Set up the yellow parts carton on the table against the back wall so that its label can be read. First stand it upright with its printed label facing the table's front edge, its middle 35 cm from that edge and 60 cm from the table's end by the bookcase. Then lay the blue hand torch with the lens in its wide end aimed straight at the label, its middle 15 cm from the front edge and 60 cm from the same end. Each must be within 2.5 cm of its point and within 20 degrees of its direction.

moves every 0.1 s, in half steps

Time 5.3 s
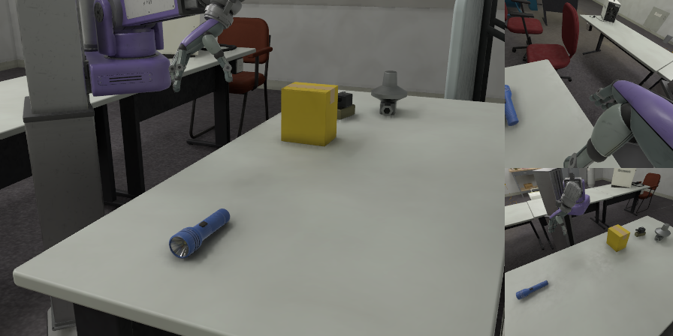C519 R471559562517592466402514487093t515490622i521603619m504605623r487605619l472601598e474514605

R501498502
Rt500498500i500502499
Rt500491498i500510495m500506497r500503499
R500500500t499482493i500518490m500513492r500507497l499506496
Rt499478487i500522484m500519487r500519488l499511492
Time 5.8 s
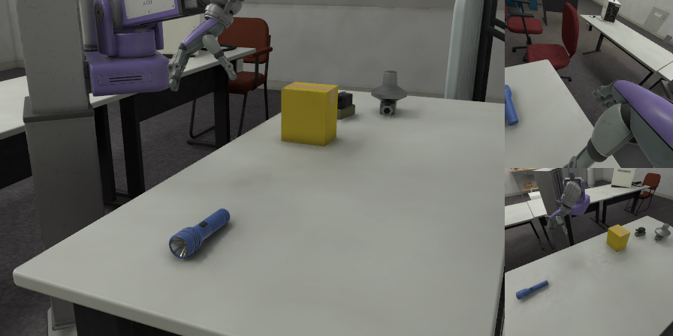C519 R471559562517592466402514487093t515481620i521613615m504611620r487609618l471603598e474514605

Rt501482485m500518486r500520485l498517485
Rt499491490i500509489m500511490r500516487l498515485
Rt501496495m500508492r500507493
Rt500499498r500505494l499504494
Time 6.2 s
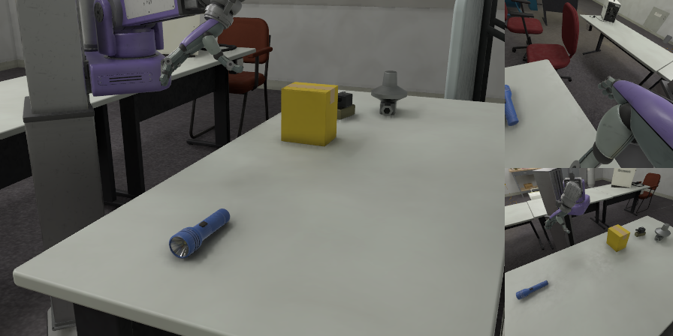C519 R471559562517592466402514487093t515463606i521630599m504630604r487630603l469621580e474514605

Ri500499501m500501500r500501498
R510500513500496500500i499500500m500501500r500499500l500500499
R526502533500490500500t500506504i500498502m500498501
R548502554503482501500t500501501m500498502r500500501
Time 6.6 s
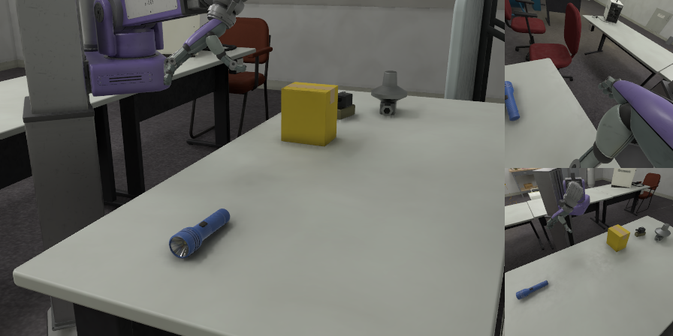C519 R474559565519592467402513483093t515465607i521629600m504630604r487629602l469622579e475514607

R564504569504476500500t500503503i500498502r500500501
R579504574504470500500t500499499i500499501l501499502
R590504574504468500500
R597502575505466502500t500499499
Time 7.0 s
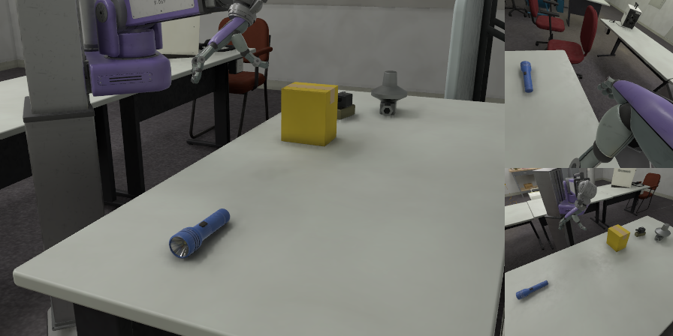C519 R489560579523594473407513465093t515465606i521627602m504629606r487630602l469621581e482515620

R597502575507466501500l500501499
R593504581507464501500
R588506585507464501500
R582508592508462503500
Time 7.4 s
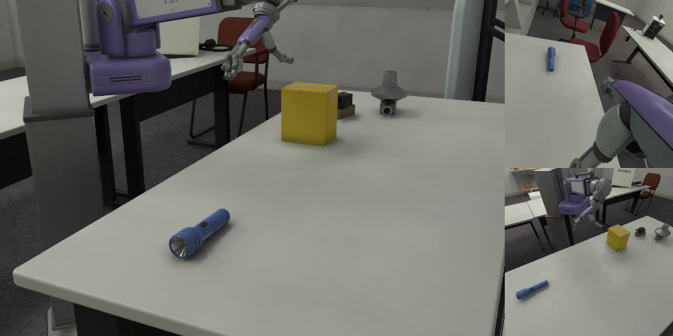C519 R505561592526595481416513448093t515465606i521627602m504629606r487630602l469622579e492515632

R579508595508462503500
R572508598508462503500
R567510602508464503500
R560512605509464505500
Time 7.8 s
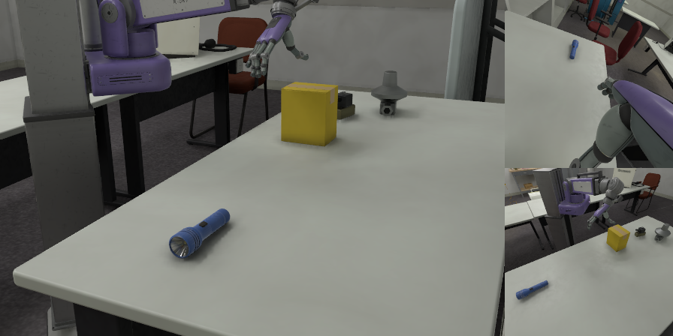C519 R520563614526596493432513428093t515465606i521627602m504629606r487630602l469622579e500516647

R557516609509464505500
R553516604507466506500
R553516595507468506500
R553512582507472506500
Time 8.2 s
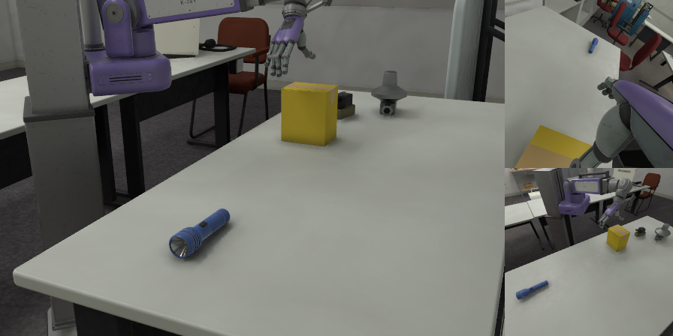C519 R530566633522597502448513415093t515465606i521627602m504629606r487630602l469622579e505517661

R552512570506478504500
R547512557504482505500
R540512546503486503500
R528510532501490504500
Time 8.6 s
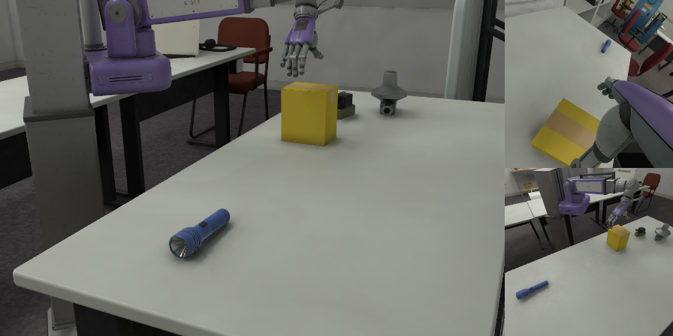C519 R539569644519598506458514410093t515465606i521627602m504629606r487630602l469622579e512519670

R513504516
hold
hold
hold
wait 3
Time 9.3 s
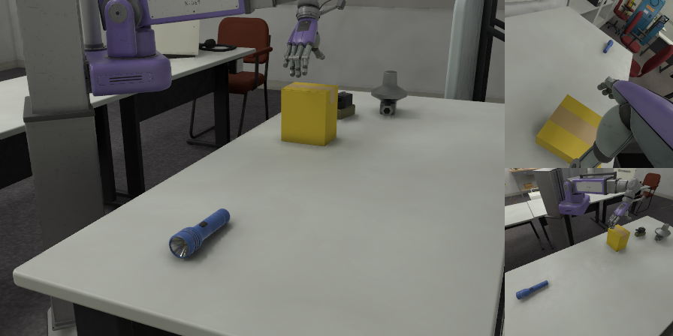C519 R540569645518598506459513410093t515465606i521627602m504629606r487630602l469622579e514519671

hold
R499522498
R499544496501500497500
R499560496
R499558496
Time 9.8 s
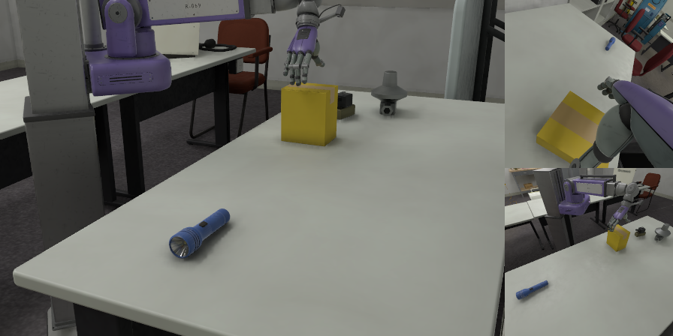C519 R540576645519598507459514410093t515465606i521627602m504629606r487630602l469622579e513525671

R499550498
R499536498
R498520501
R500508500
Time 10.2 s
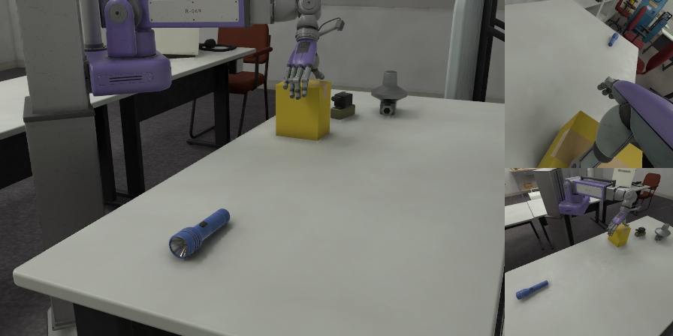C519 R540583644519598507459514410093t515465606i521627602m504629606r487630602l469622579e513531671

hold
hold
hold
R498476501
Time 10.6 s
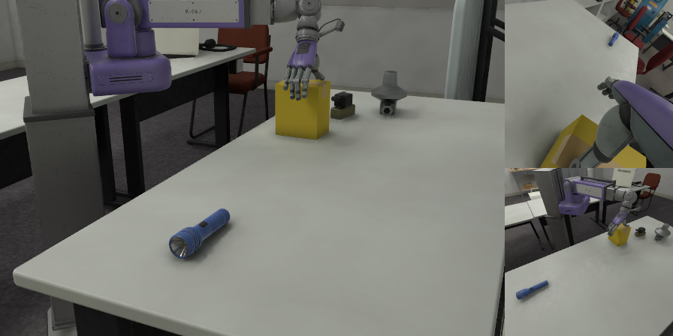C519 R540584644519598507459514410093t515465606i521627602m504629606r487630602l469622579e513531671

R498456505
R492448527500502500500
R487462553
R483482569501504502500
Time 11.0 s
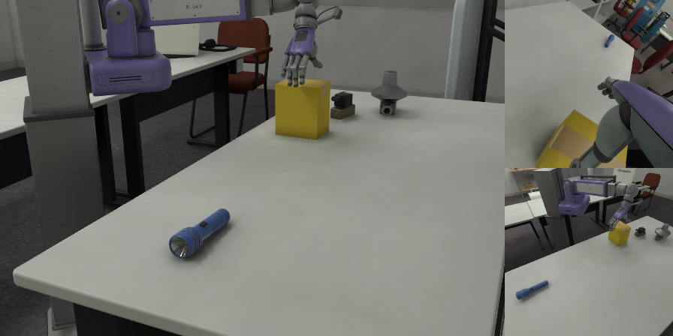C519 R538575651519598506458514410093t515465606i521627602m504629606r487630602l469622579e512525675

R483502569
R488522550501502502500
R492536529
R498540512
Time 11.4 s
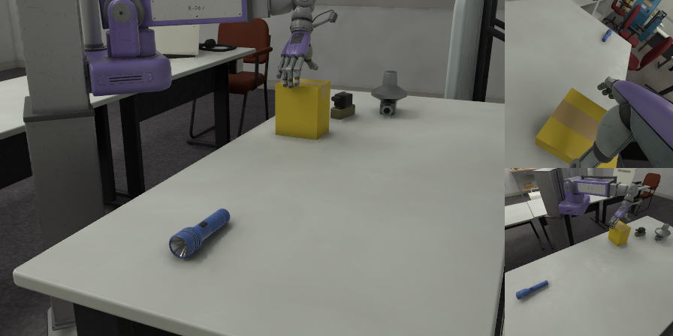C519 R536580659518598506456514411093t515465606i521627602m504629606r487630602l469622579e511527683

R500534504
R500520500
hold
hold
hold
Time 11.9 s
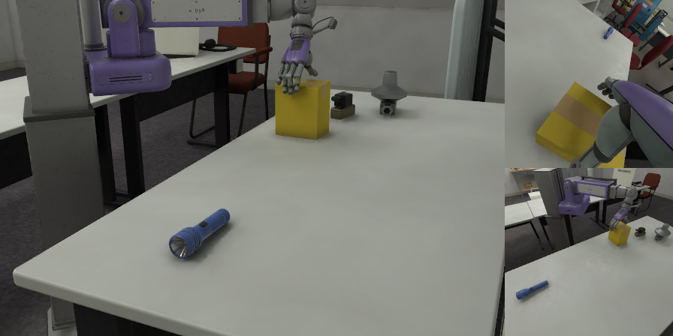C519 R536584660518598506457514411093t515465606i521627602m504629606r487630602l469622579e511531683

Rt500504502i500496503m500496503r500495504l501497504
Rt500505503i500495504m500494504r500494505l501496505
Rt500506503i500495504m500495504r500494505l501496505
Rt501504505i500496504m500495504r500495504l501496505
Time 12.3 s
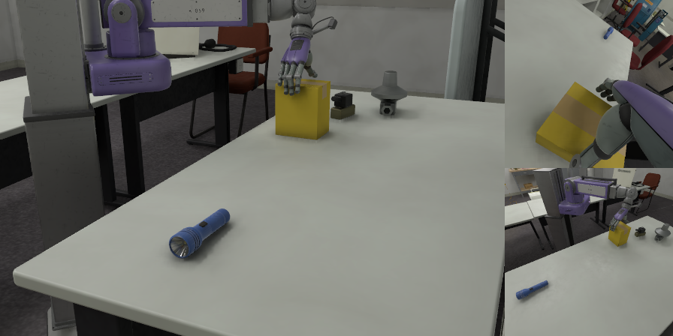C519 R536584660518598506457514411093t514471610i521622606m504624610r487623608l470618585e511531683

Rt500505505i500496503m500496503r500495504l501496504
Rt500505505i500496504m500496504r500495504l501496504
Rt500504503i500495504m500496504r500495504l501496504
Ri500495503m500496503r500494504
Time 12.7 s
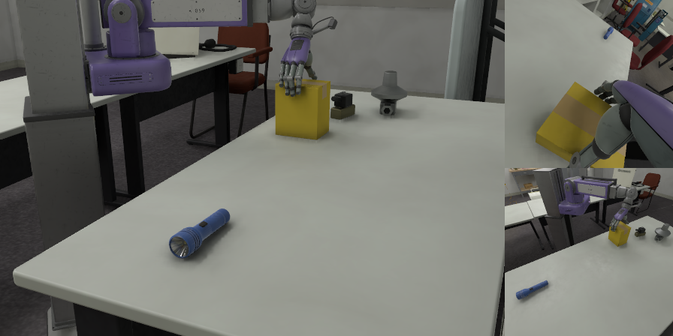C519 R536584660518598506457514411093t515476615i521618610m504619614r488618612l471613589e511531683

Rt500502500i500494504m500494504r500494504l500496504
Rt500502500i500495503m500494503r500494504l500496504
Rt500502500i500496503m500495503r500494503l500495504
Rt500503501i500496503m500495503r500493503l500496503
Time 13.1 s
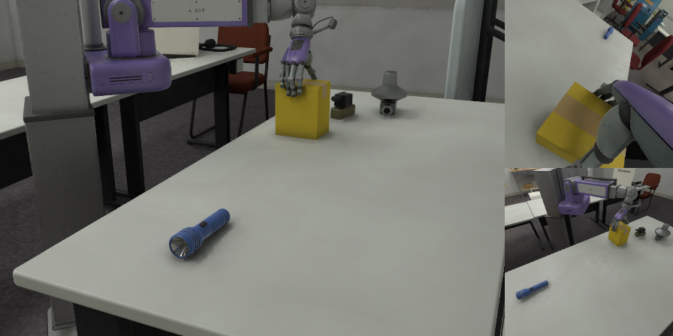C519 R536584660518598506457514411093t515479616i521611615m504612619r488610617l471607594e511531683

Rt500504502i500496503m500496503r500498501l500495503
Rt500505502i500494503m500496503l500494504
Rt500505502i500493503m500495502
Rt500505503i500498501m500494502
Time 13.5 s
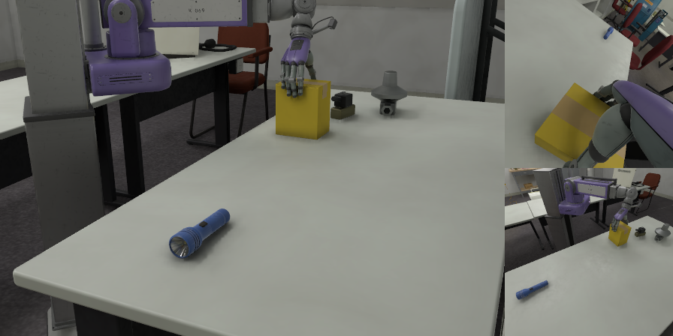C519 R536584660518598506457514411093t515485619i521605618m504606622r488609618l471601598e511531683

Rm500495501l500497502
Rt500504502m500496500
Rt500502501m500496500l500501500
Ri500499500m500501500r500499500l501500500
Rt500509502i500495502m500498501r500498501
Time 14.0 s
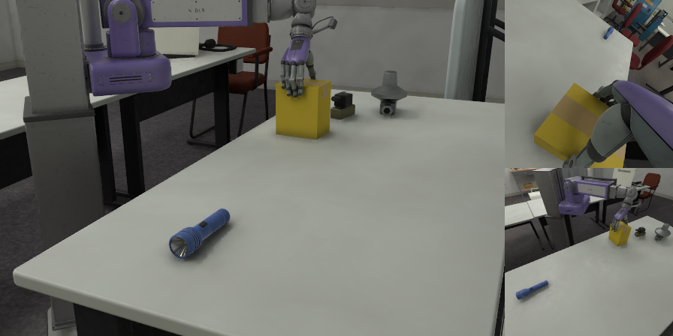C519 R536583660518598506457514411093t515487621i521606618m504602623r488608618l472601599e511531683

Rt500518503i500491503m500495501r500498501l500499501
Rt500523503i500489504m500492501r500498501
Ri500489503r500497501l500498501
R499492496t500523502i500489503
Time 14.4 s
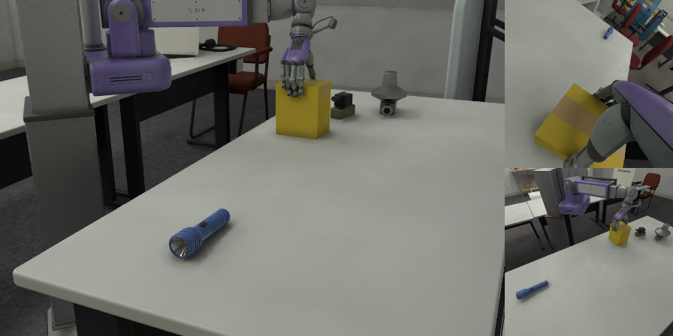C519 R536583660518598506457514411093t515490622i521604619m504601623r488606619l472600599e511531683

R499476492r500496501
R499460477l500502499
R501452454
R501456426m500492500l500501500
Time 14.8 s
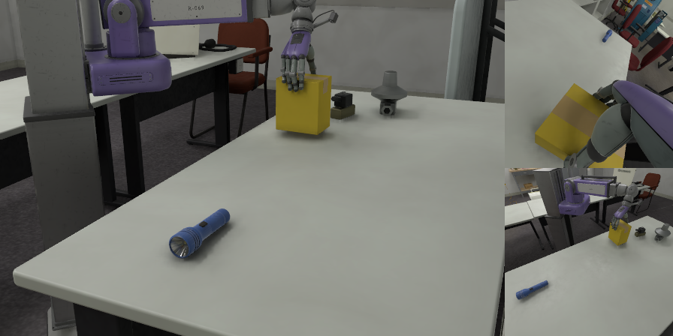C519 R536578656518598506457514411093t515491622i521604619m504601623r488603620l472601599e511526680

R502468404
R503480389
R504488382
R504494382
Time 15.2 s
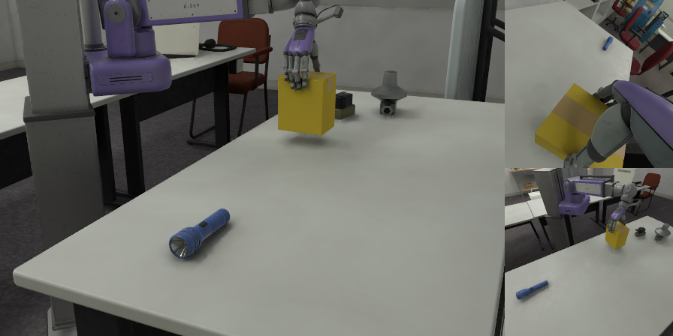C519 R537574637518598507457514411093t515491622i521604619m504601623r488603620l472601599e512523664

R504496382497498499500
R504498382
R503496380
R503496380
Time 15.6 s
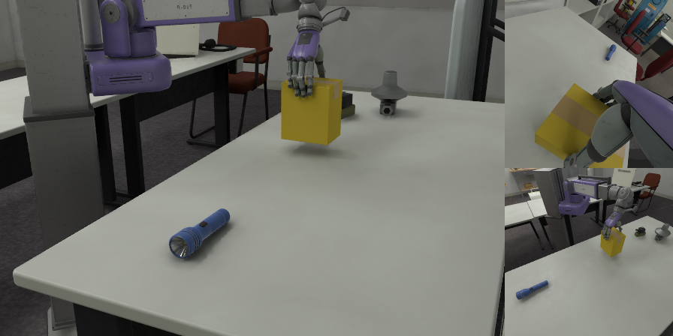C519 R538574614518598507458514411093t515491622i521604619m504601623r488603620l472601599e514523646

R504496382
R504498382
R504498382
R502498383497498499500t499521502m501492501r500498501l500499501
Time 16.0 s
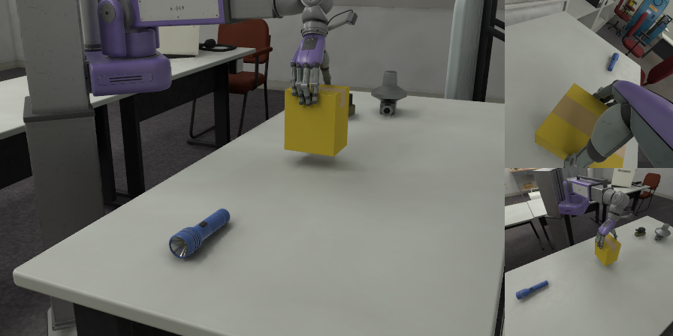C519 R539574595518598507458514411093t515491622i521604619m504601623r488603620l472601599e516523627

R504500386
R504502397
R504506408500500500500
R502508419
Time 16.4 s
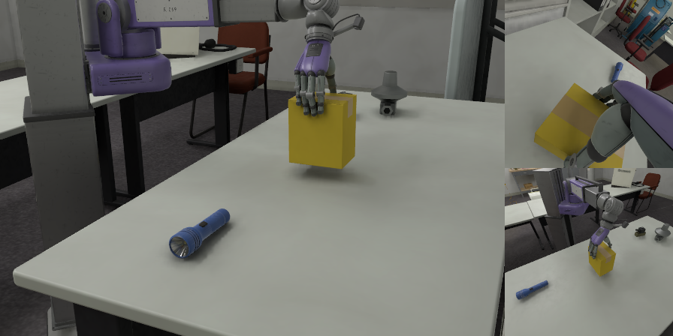C519 R540574574519598507459514410093t515491622i521604619m504601623r488604620l472600599e518523609

R502512430
R502514445
R502518456
R500514472
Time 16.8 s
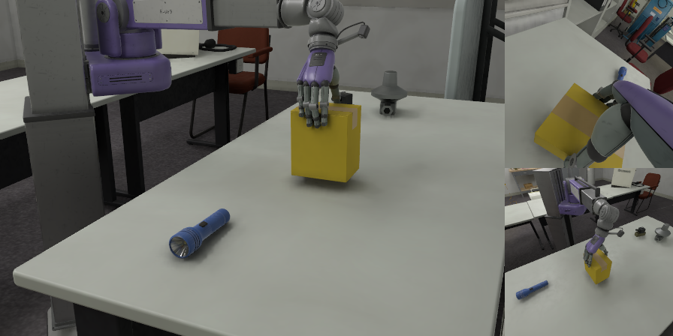C519 R541578560518598507459514410093t515491622i521604619m504601623r488604620l472600599e520526599

R498506486
hold
hold
hold
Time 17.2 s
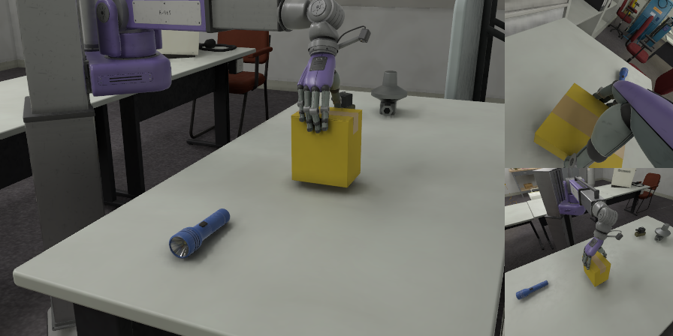C519 R541579558518598507459514410093t515491622i521604619m504601623r488604620l472600599e520527597

hold
hold
R500496504
hold
hold
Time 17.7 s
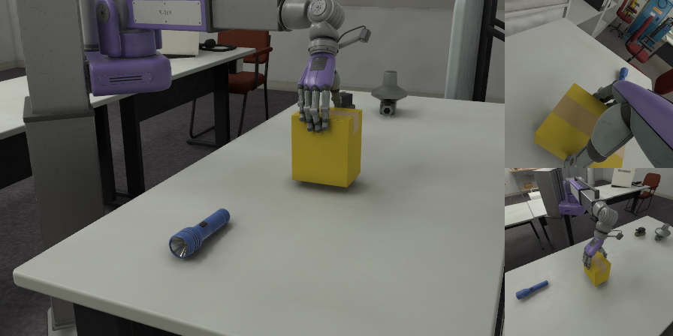C519 R541579559518598507459514410093t515491622i521604619m504601623r488604620l472600599e520527597

hold
R497506503500498500500
R497514503
R497520503t498520502m500492501r501497501l500498501
R498514501
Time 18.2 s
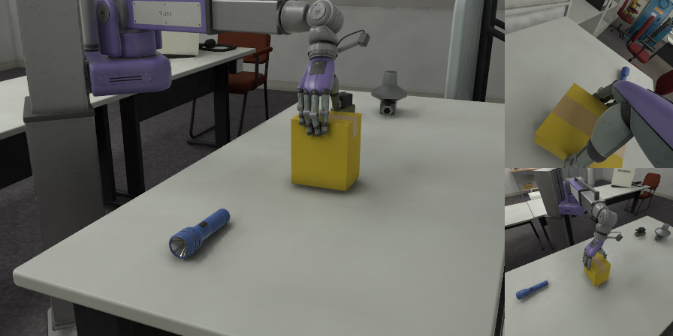C519 R540582559518598507459514410093t515491622i521604619m504601623r488604620l472600600e519530598

R498508501i500490503l500499500
Rl500503498
hold
Ri499490503r500498501l500504498
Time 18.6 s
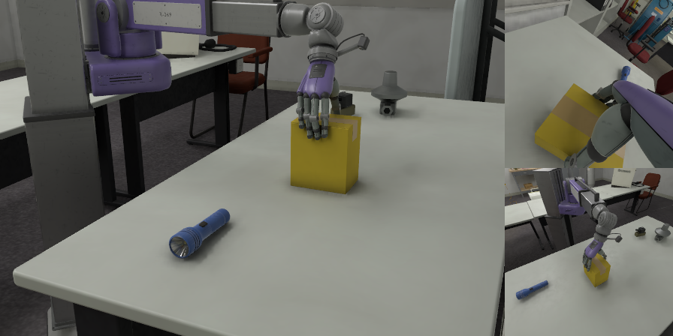C519 R540583559518598507459514410093t515491622i521604619m504601623r488604620l472601598e519531598

hold
R499500503t499510502i500495502m500496501r500499500l500500499
R501502502t500501500i501500500m500501500r500499500l500499501
Rt500499500i500501500
Ri500501499m500501500r500501500
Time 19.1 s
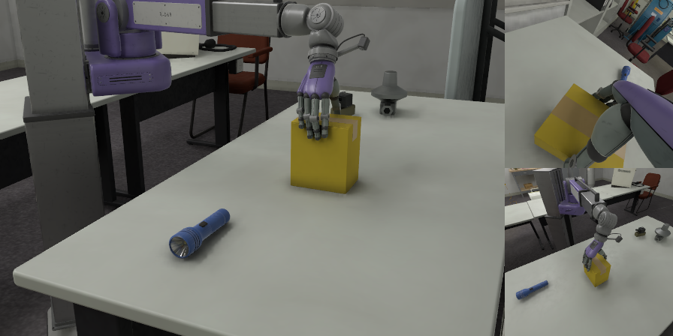C519 R541583559518598507459514410093t515488621i522606618m504602623r488604620l472603598e520531598

Ri500501499m500501500l500501499
Rt500501500i500502499m500501500r500502499l500502498
R497490499499500498500t500497498i500505497m500505498r500504498l500503497
R497472499497500497500t499493495i500508494m500510495r500507496l500508493
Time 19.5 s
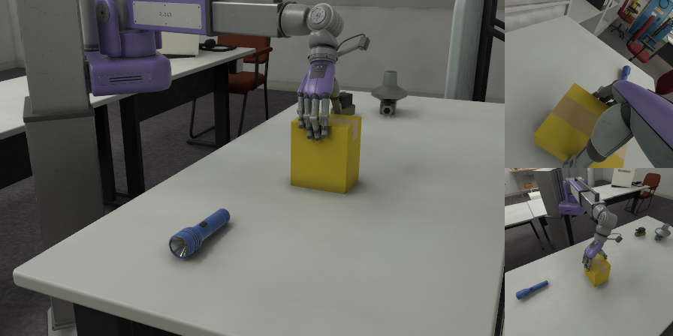C519 R541583559519598507459514410093t515487621i522608617m504604623r488607619l472605596e519531598

R487454490496498495500t499489493i500509493m500511494r500508495l499511491
R470444473496494495500t499489494i500509492m500510493r500509494l498511491
R449452449496482500500t500491495i500510493m500510493r500509493l498509491
R430466427495466504500t501490493i500510492m500510493r500510492l498507491
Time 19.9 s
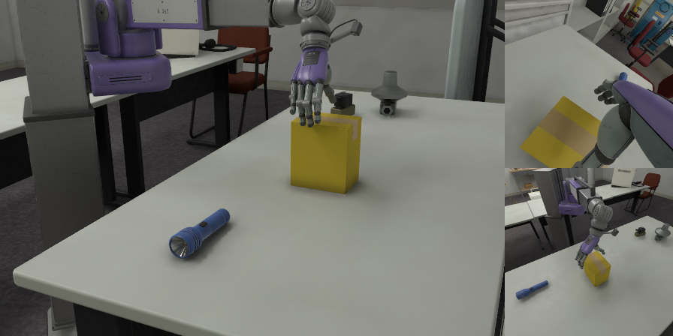C519 R536575554520598505464512408093t513477615i522620608m504617615r488618612l470617585e513524595

R421480416496452510500t501490492i500506495m500510492
R419490412493444514500r499507495l499503496
R424498418490440517500l500501499
R428506423487438520500l500500501
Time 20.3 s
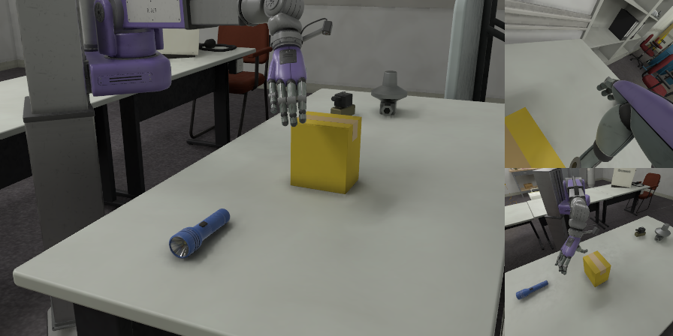C519 R523572540512599507491508401093t514467608i522626603m504627607r488627605l469622579e497522582

R433512430485438521500t501500500l500499502
R437516435481438523500
R439520438479440523500
R439522440476442527500
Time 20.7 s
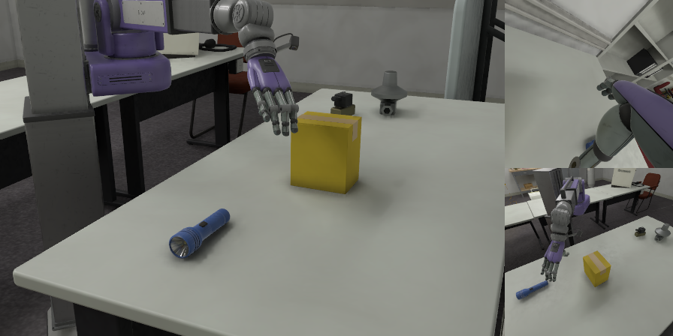C519 R508575524495600497536499407093t515467608i522626603m504627607r487628604l469621581e484526572

R439528440474444528500
R442530441473444528500
R439534440473446530500
R437540439470450532500
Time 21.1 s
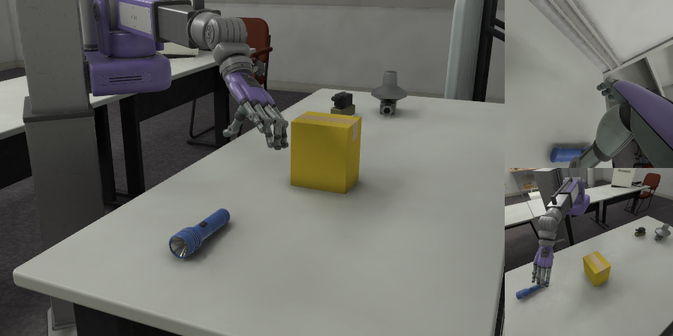C519 R497581512482595476568495427093t515467608i522626603m504627607r487628604l469621581e473533564

R433544436470454533500
R433546436472458533500
R439544438475466529500
R443542445478474526500
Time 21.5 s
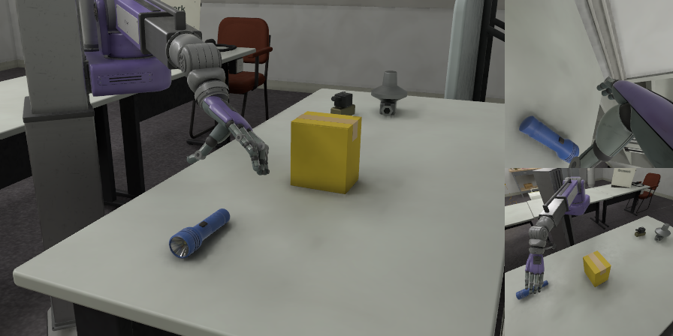C519 R484590499473584453586499449093t515467608i522626603m504627607r487628604l469621581e463543557

R450536451484482519500
R458530459489488515500
R471520471
R486510486
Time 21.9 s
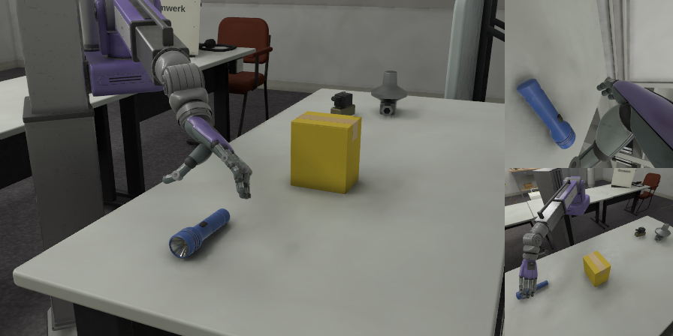C519 R476596490469577444590505457093t515467608i522626603m504627607r487628604l469621581e457550551

hold
hold
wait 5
Rt500500501i500499502
Rt500504505i500494506m500497503r500493504l501499502
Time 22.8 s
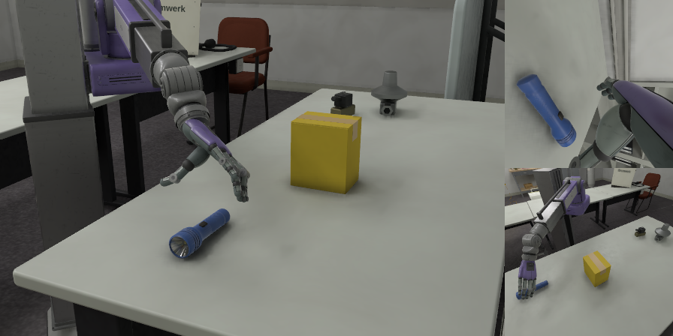C519 R475596489469577444590505457093t515467608i522626603m504627607r487628604l469621581e456550550

Rt502511511i501488511m501490509r500461512l501486513
Rt501517512i502483512m502483513r501423499l505447521
Rt500518509i502484510m502482512r503419476l510422501
Ri501489505r504445463l511431477
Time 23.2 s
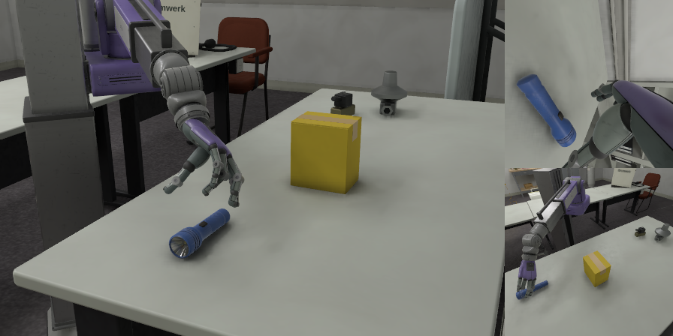C519 R475596489469577444590505457093t516480619i523612615m506615618r487569613l472587602e456550550

Rm500494503r503477473l508463470
Ri500498501l503490485
Rt500501499l502499497
R501508502t500504499i500497501m500495500r500499498l502499496
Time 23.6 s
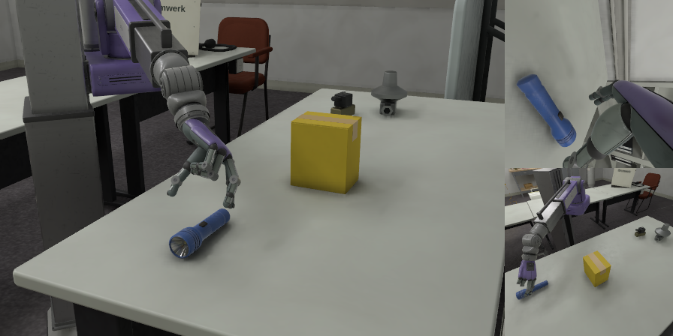C519 R475596489469577444590505457093t515490622i524604619m506606622r491532580l480534575e456550550

R501526502499500503500t500507499i500493502m500492500
R500544500499498503500t499509500i500491503m500489501r500500498
R500554500t499510500i500492502m500489500
R500556500t500511500i500494501m500489500
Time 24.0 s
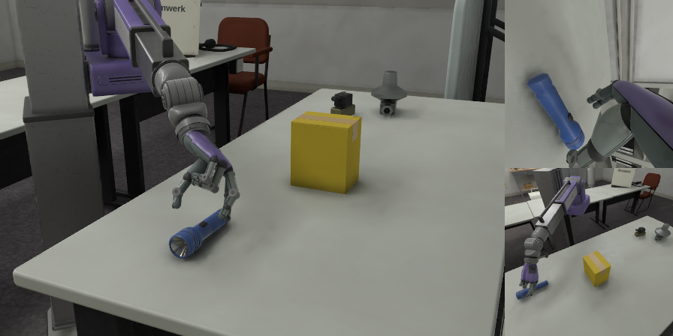C519 R475602489469576443590506457083t515498622i524596621m506596623r491531578l481532571e456556550

R501550502t500511500i500493501m500490500
R501540502t500504500i500492501m500495500
R499532503i500493501m500497500
R499522503t500501500
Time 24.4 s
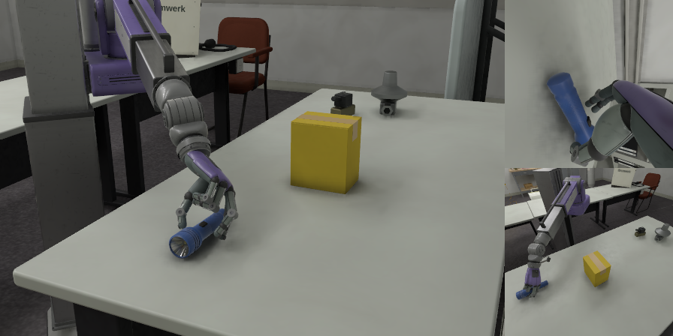C519 R475612489469576443590506458063t515508622i524586623m506585623r491532578l481532571e457564549

hold
hold
Rt500505500i500496500m500496500r500499498l501500499
Rt500501500i500499500m500499500r500500499l501500500
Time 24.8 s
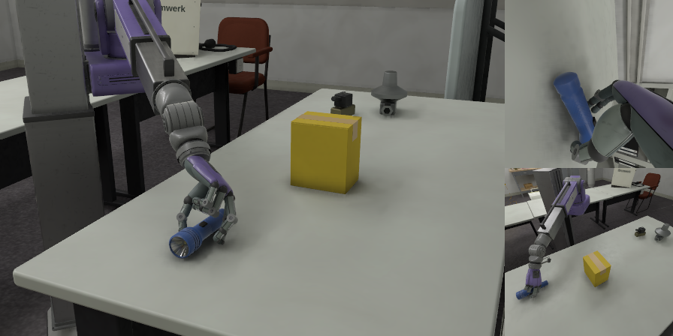C519 R475613489469576443590506458060t515510622i523584623m506585623r491532578l481532571e456565549

Rt500502500m500499500
Rt500499500i500499500m500499500
Rt500503500i500496500m500495500
Rt500504500
Rt500504500i500496500m500495500
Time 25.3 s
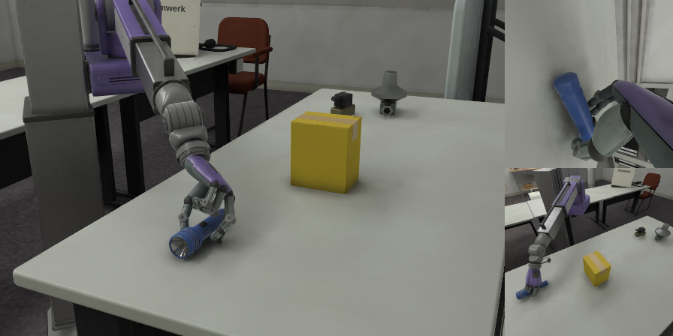C519 R475613489469576443590506458051t515514622i523580623m506579623r491532578l482532571e456565549

Rt500503500i500496500m500495500
Rt500502500i500496500m500495500
Rt500502500i500495500m500495500
Rt500503500i500494500m500495500
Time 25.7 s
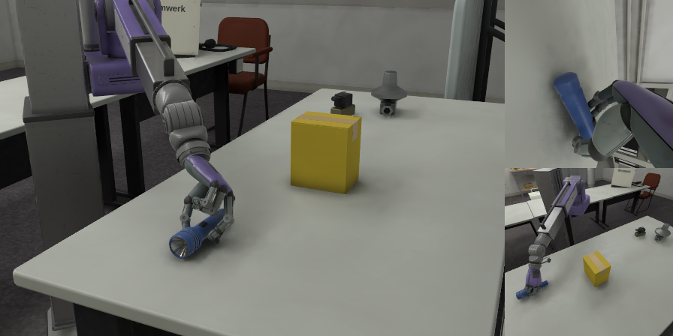C519 R475613489469576443590506458041t515517622i523574623m506572623r491532578l482532571e456565549

Rt500503500i500494500m501495500
Rt500504500i500494500m501495500
Rt499505500i500494500m500495500
Rt499505500i500494500m500495500
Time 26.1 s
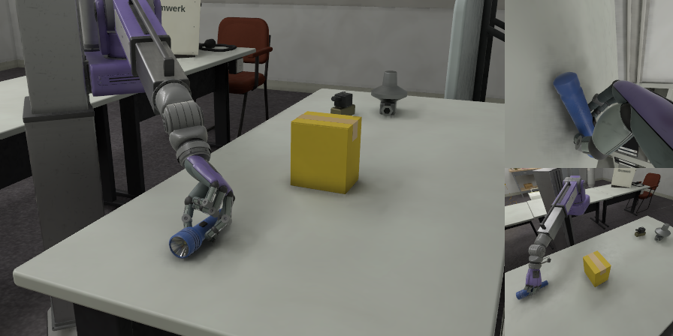C519 R475613489469576443590506458029t515522622i523566623m506566623r491532578l482532571e456565549

Rt500505500i500494499m500495500
Rt500501500i500494499m500499500
Rt500504499i500499500m500498499
Rt501514496i499496499m499494497r500499498l501500498
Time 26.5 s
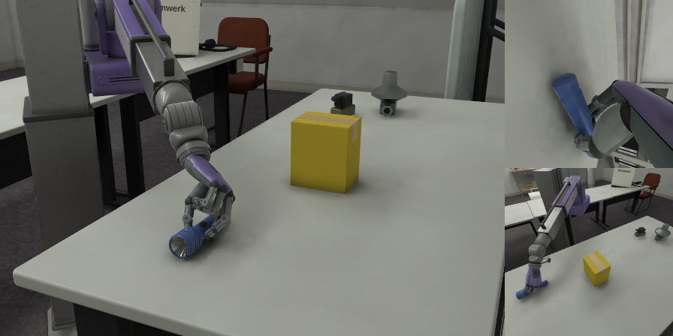C519 R475613489469576443590506458026t515523622i524563623m507564623r491532578l482532571e456565549

Rt502523493i498491498m499489496r500499496l502499496
R501494502t503526491i498488497m499487495r500499496
R503480507500498500500t502524492r500499496l502500496
R504462516500496500500t502525492i499487497r500499496l502499496
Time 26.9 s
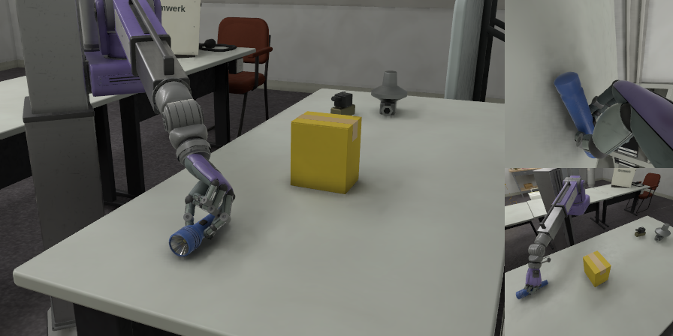C519 R475612489469576443591506458023t515524622i523562623m506563623r491530574l483531565e456564550

R508452540500488500500t502525491r500499496l501499496
R512452566500478500500r500499496l501499496
R518464594500464500500i498490497r500499496l501500496
R521476612500454500500t503526491r500499496
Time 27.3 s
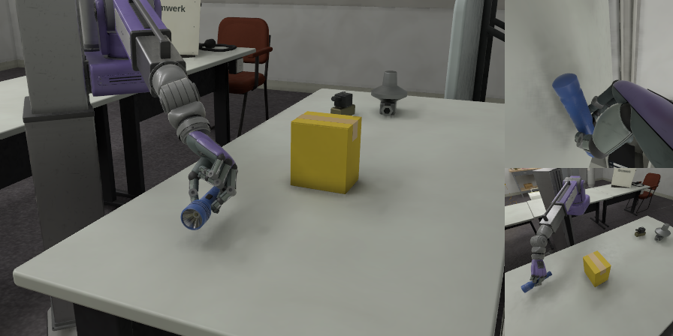C519 R478604502479576439596506474023t515524622i524561623m506563623r492529569l484530560e454557558

R523488622500444500500r500499496l500500498
R522494625500440500500r500500496l500501498
R523498622500436500500
R523500620500432500500r500500497
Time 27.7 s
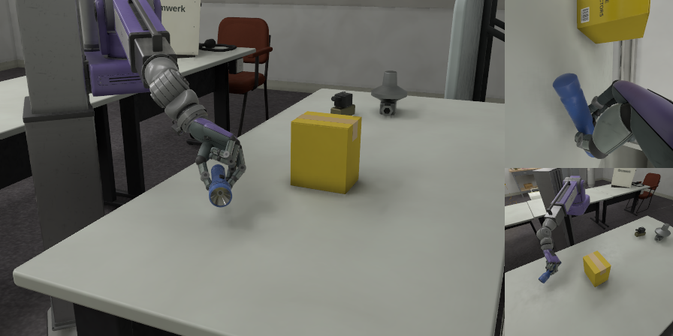C519 R483603525503576435599506512023t515524622i524561623m506563623r492529566l483531557e447556573

R522498618502430499500
R520498615502430499500r500500497
R521500617502430499500
R524500618502430499500
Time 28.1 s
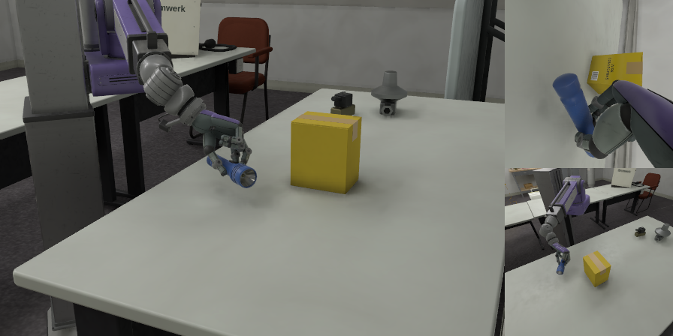C519 R488603547531576443584506554023t515524622i524561623m506563623r492529565l483531557e443555581

R523502616503434501500
R523502611503440501500
R522506603503448501500
R521508595502456499500
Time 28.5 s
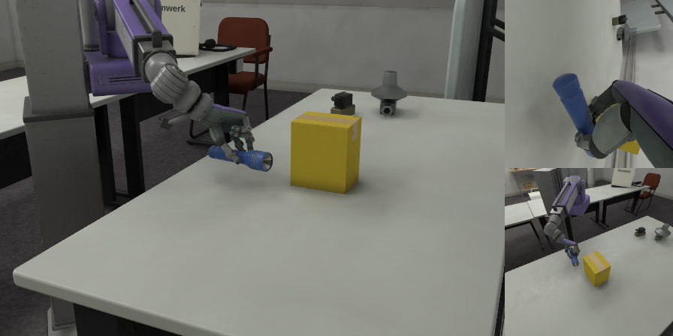C519 R492604565548576456562506578023t515524622i524561623m506563623r492529564l483531557e445555586

R518514581502466499500
R515516569503472501500
R512522556503480501500
R511522543501486502500
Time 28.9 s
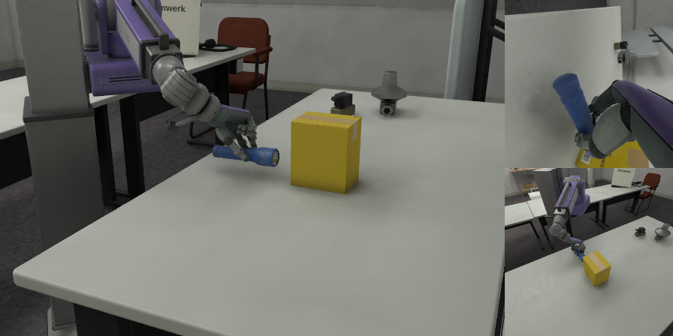C519 R496607580556576467545505589023t515524622i524561623m506563623r492529564l483531557e448558592

R506516526500492500500
hold
hold
hold
hold
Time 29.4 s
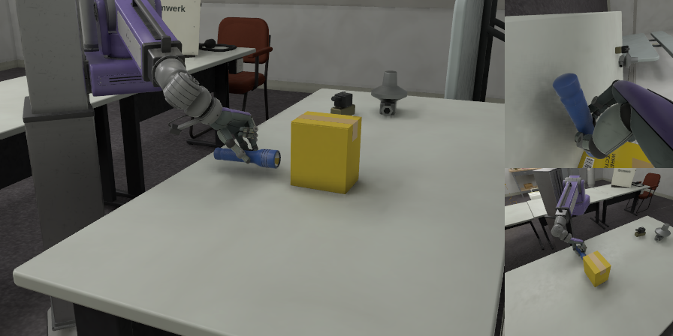C519 R496609582556576469543505590023t515524622i524561623m506563623r492529564l483531557e449560593

hold
hold
R500500500
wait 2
R499498503
hold
R500502504500502500500
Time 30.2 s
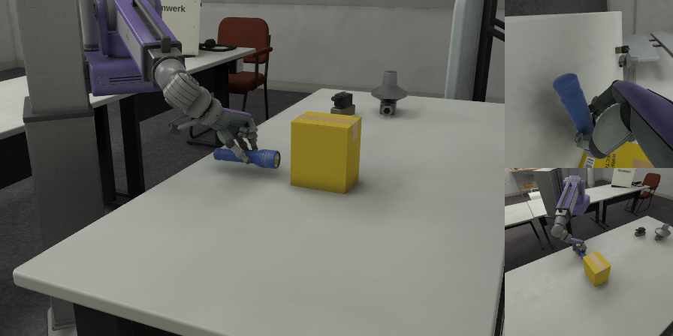C519 R496609582556576469543505590023t515524622i524561623m506563623r492529564l483531557e449560593

R500512506500504500500
R499518507500504500500
R500520504
R499514503
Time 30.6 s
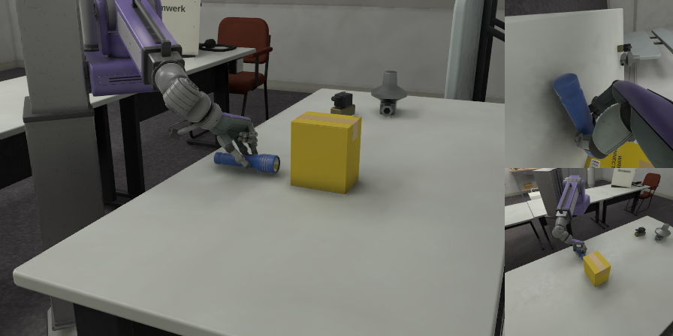C519 R496613582556576468545505589023t515524622i524561623m506563623r492529564l483531557e449562595

hold
hold
R501498502
hold
R501500502t502520494i498492498m500492497
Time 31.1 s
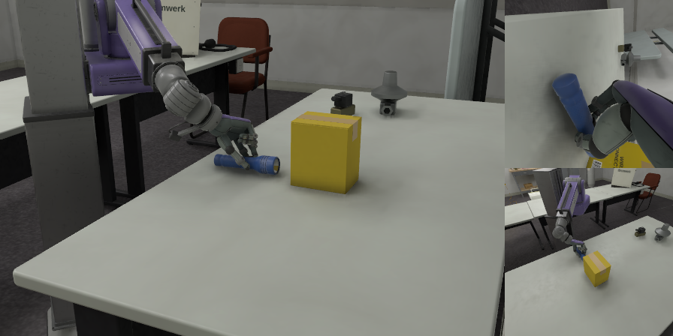C519 R496613583556576468545505589023t515524622i524561623m506563623r492529564l483531557e449563595

Rt500507498i499497499m500497499r500500499
R501502502t500499500i500501500m500501500r500499500l501500500
Rr499500500l500500499
Ri500501500m500501500r500500499l499500500
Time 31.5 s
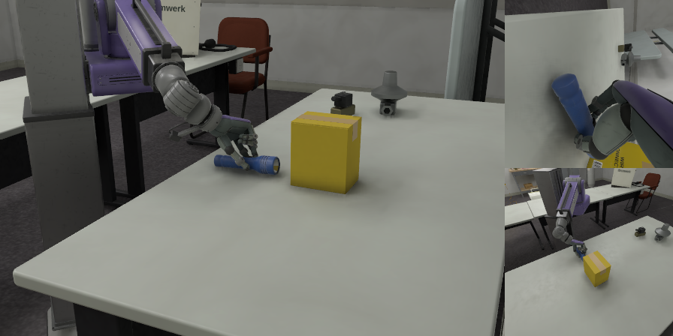C519 R496614583556576468545505589027t514521622i523562623m506564623r492528565l483531556e449563595

Rt501500500i500501500m500501500l500500501
R500496500t500498500i500504500m500503500l500500501
R500480500t500495499i500510500m500508500r500500503l501500504
R500458500t500493499i500514500m500511500r500501506l500501505
R495432498t500492500i500513500m500512500l500501507
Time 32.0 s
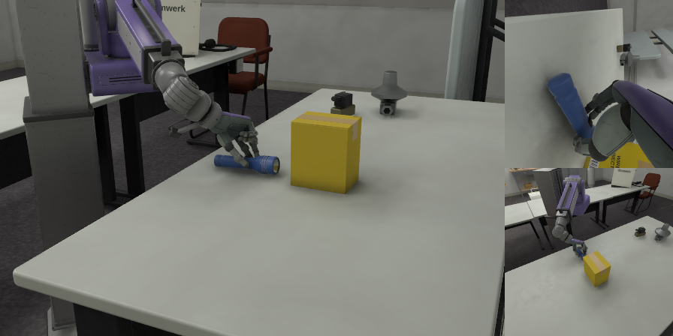C519 R496610583556577468545505589039t515517622i523571623m506572623r492529568l483531559e449561595

R488414492t500492500i500512500m500511500r499502508l500501509
R475406482t500491500i500511500m500511500
R465406471t500490500i500511499m500511500r499502506l500500503
R456414466t500489500i500511499m500511500l500501502
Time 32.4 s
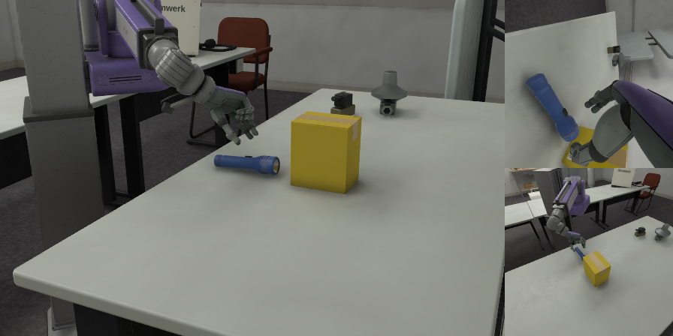C519 R493596580555577468545506589062t515508622i523585623m506584623r491530576l482532567e445547593

R453428465t500492500i500508499m500509500l500501502
R459444467t500496500l500500503
R465454471t500499500l500500502
R478472483t500501500
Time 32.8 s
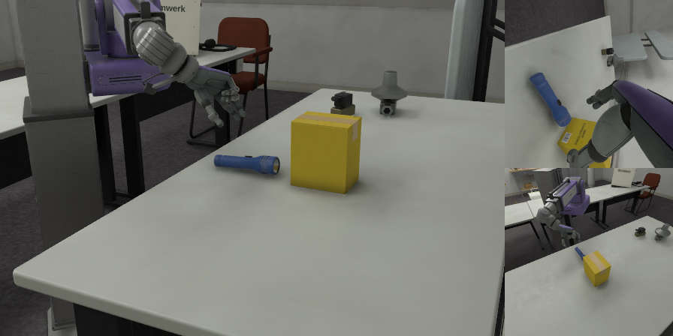C519 R484582573556577468545505589081t515499622i523594622m506595623r491532578l482532570e439538587

Rl500500501
hold
hold
hold
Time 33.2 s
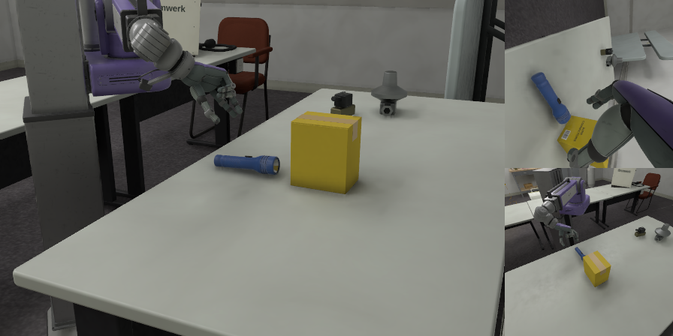C519 R483581572556576468545505589080t515500622i523594622m506595623r491532578l482532570e438537587

hold
hold
hold
hold
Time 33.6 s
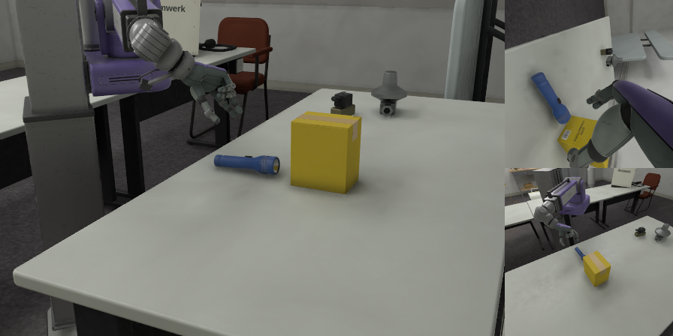C519 R483581572556576468545505589080t515500622i523594622m506595623r491532578l482532570e438537587

done
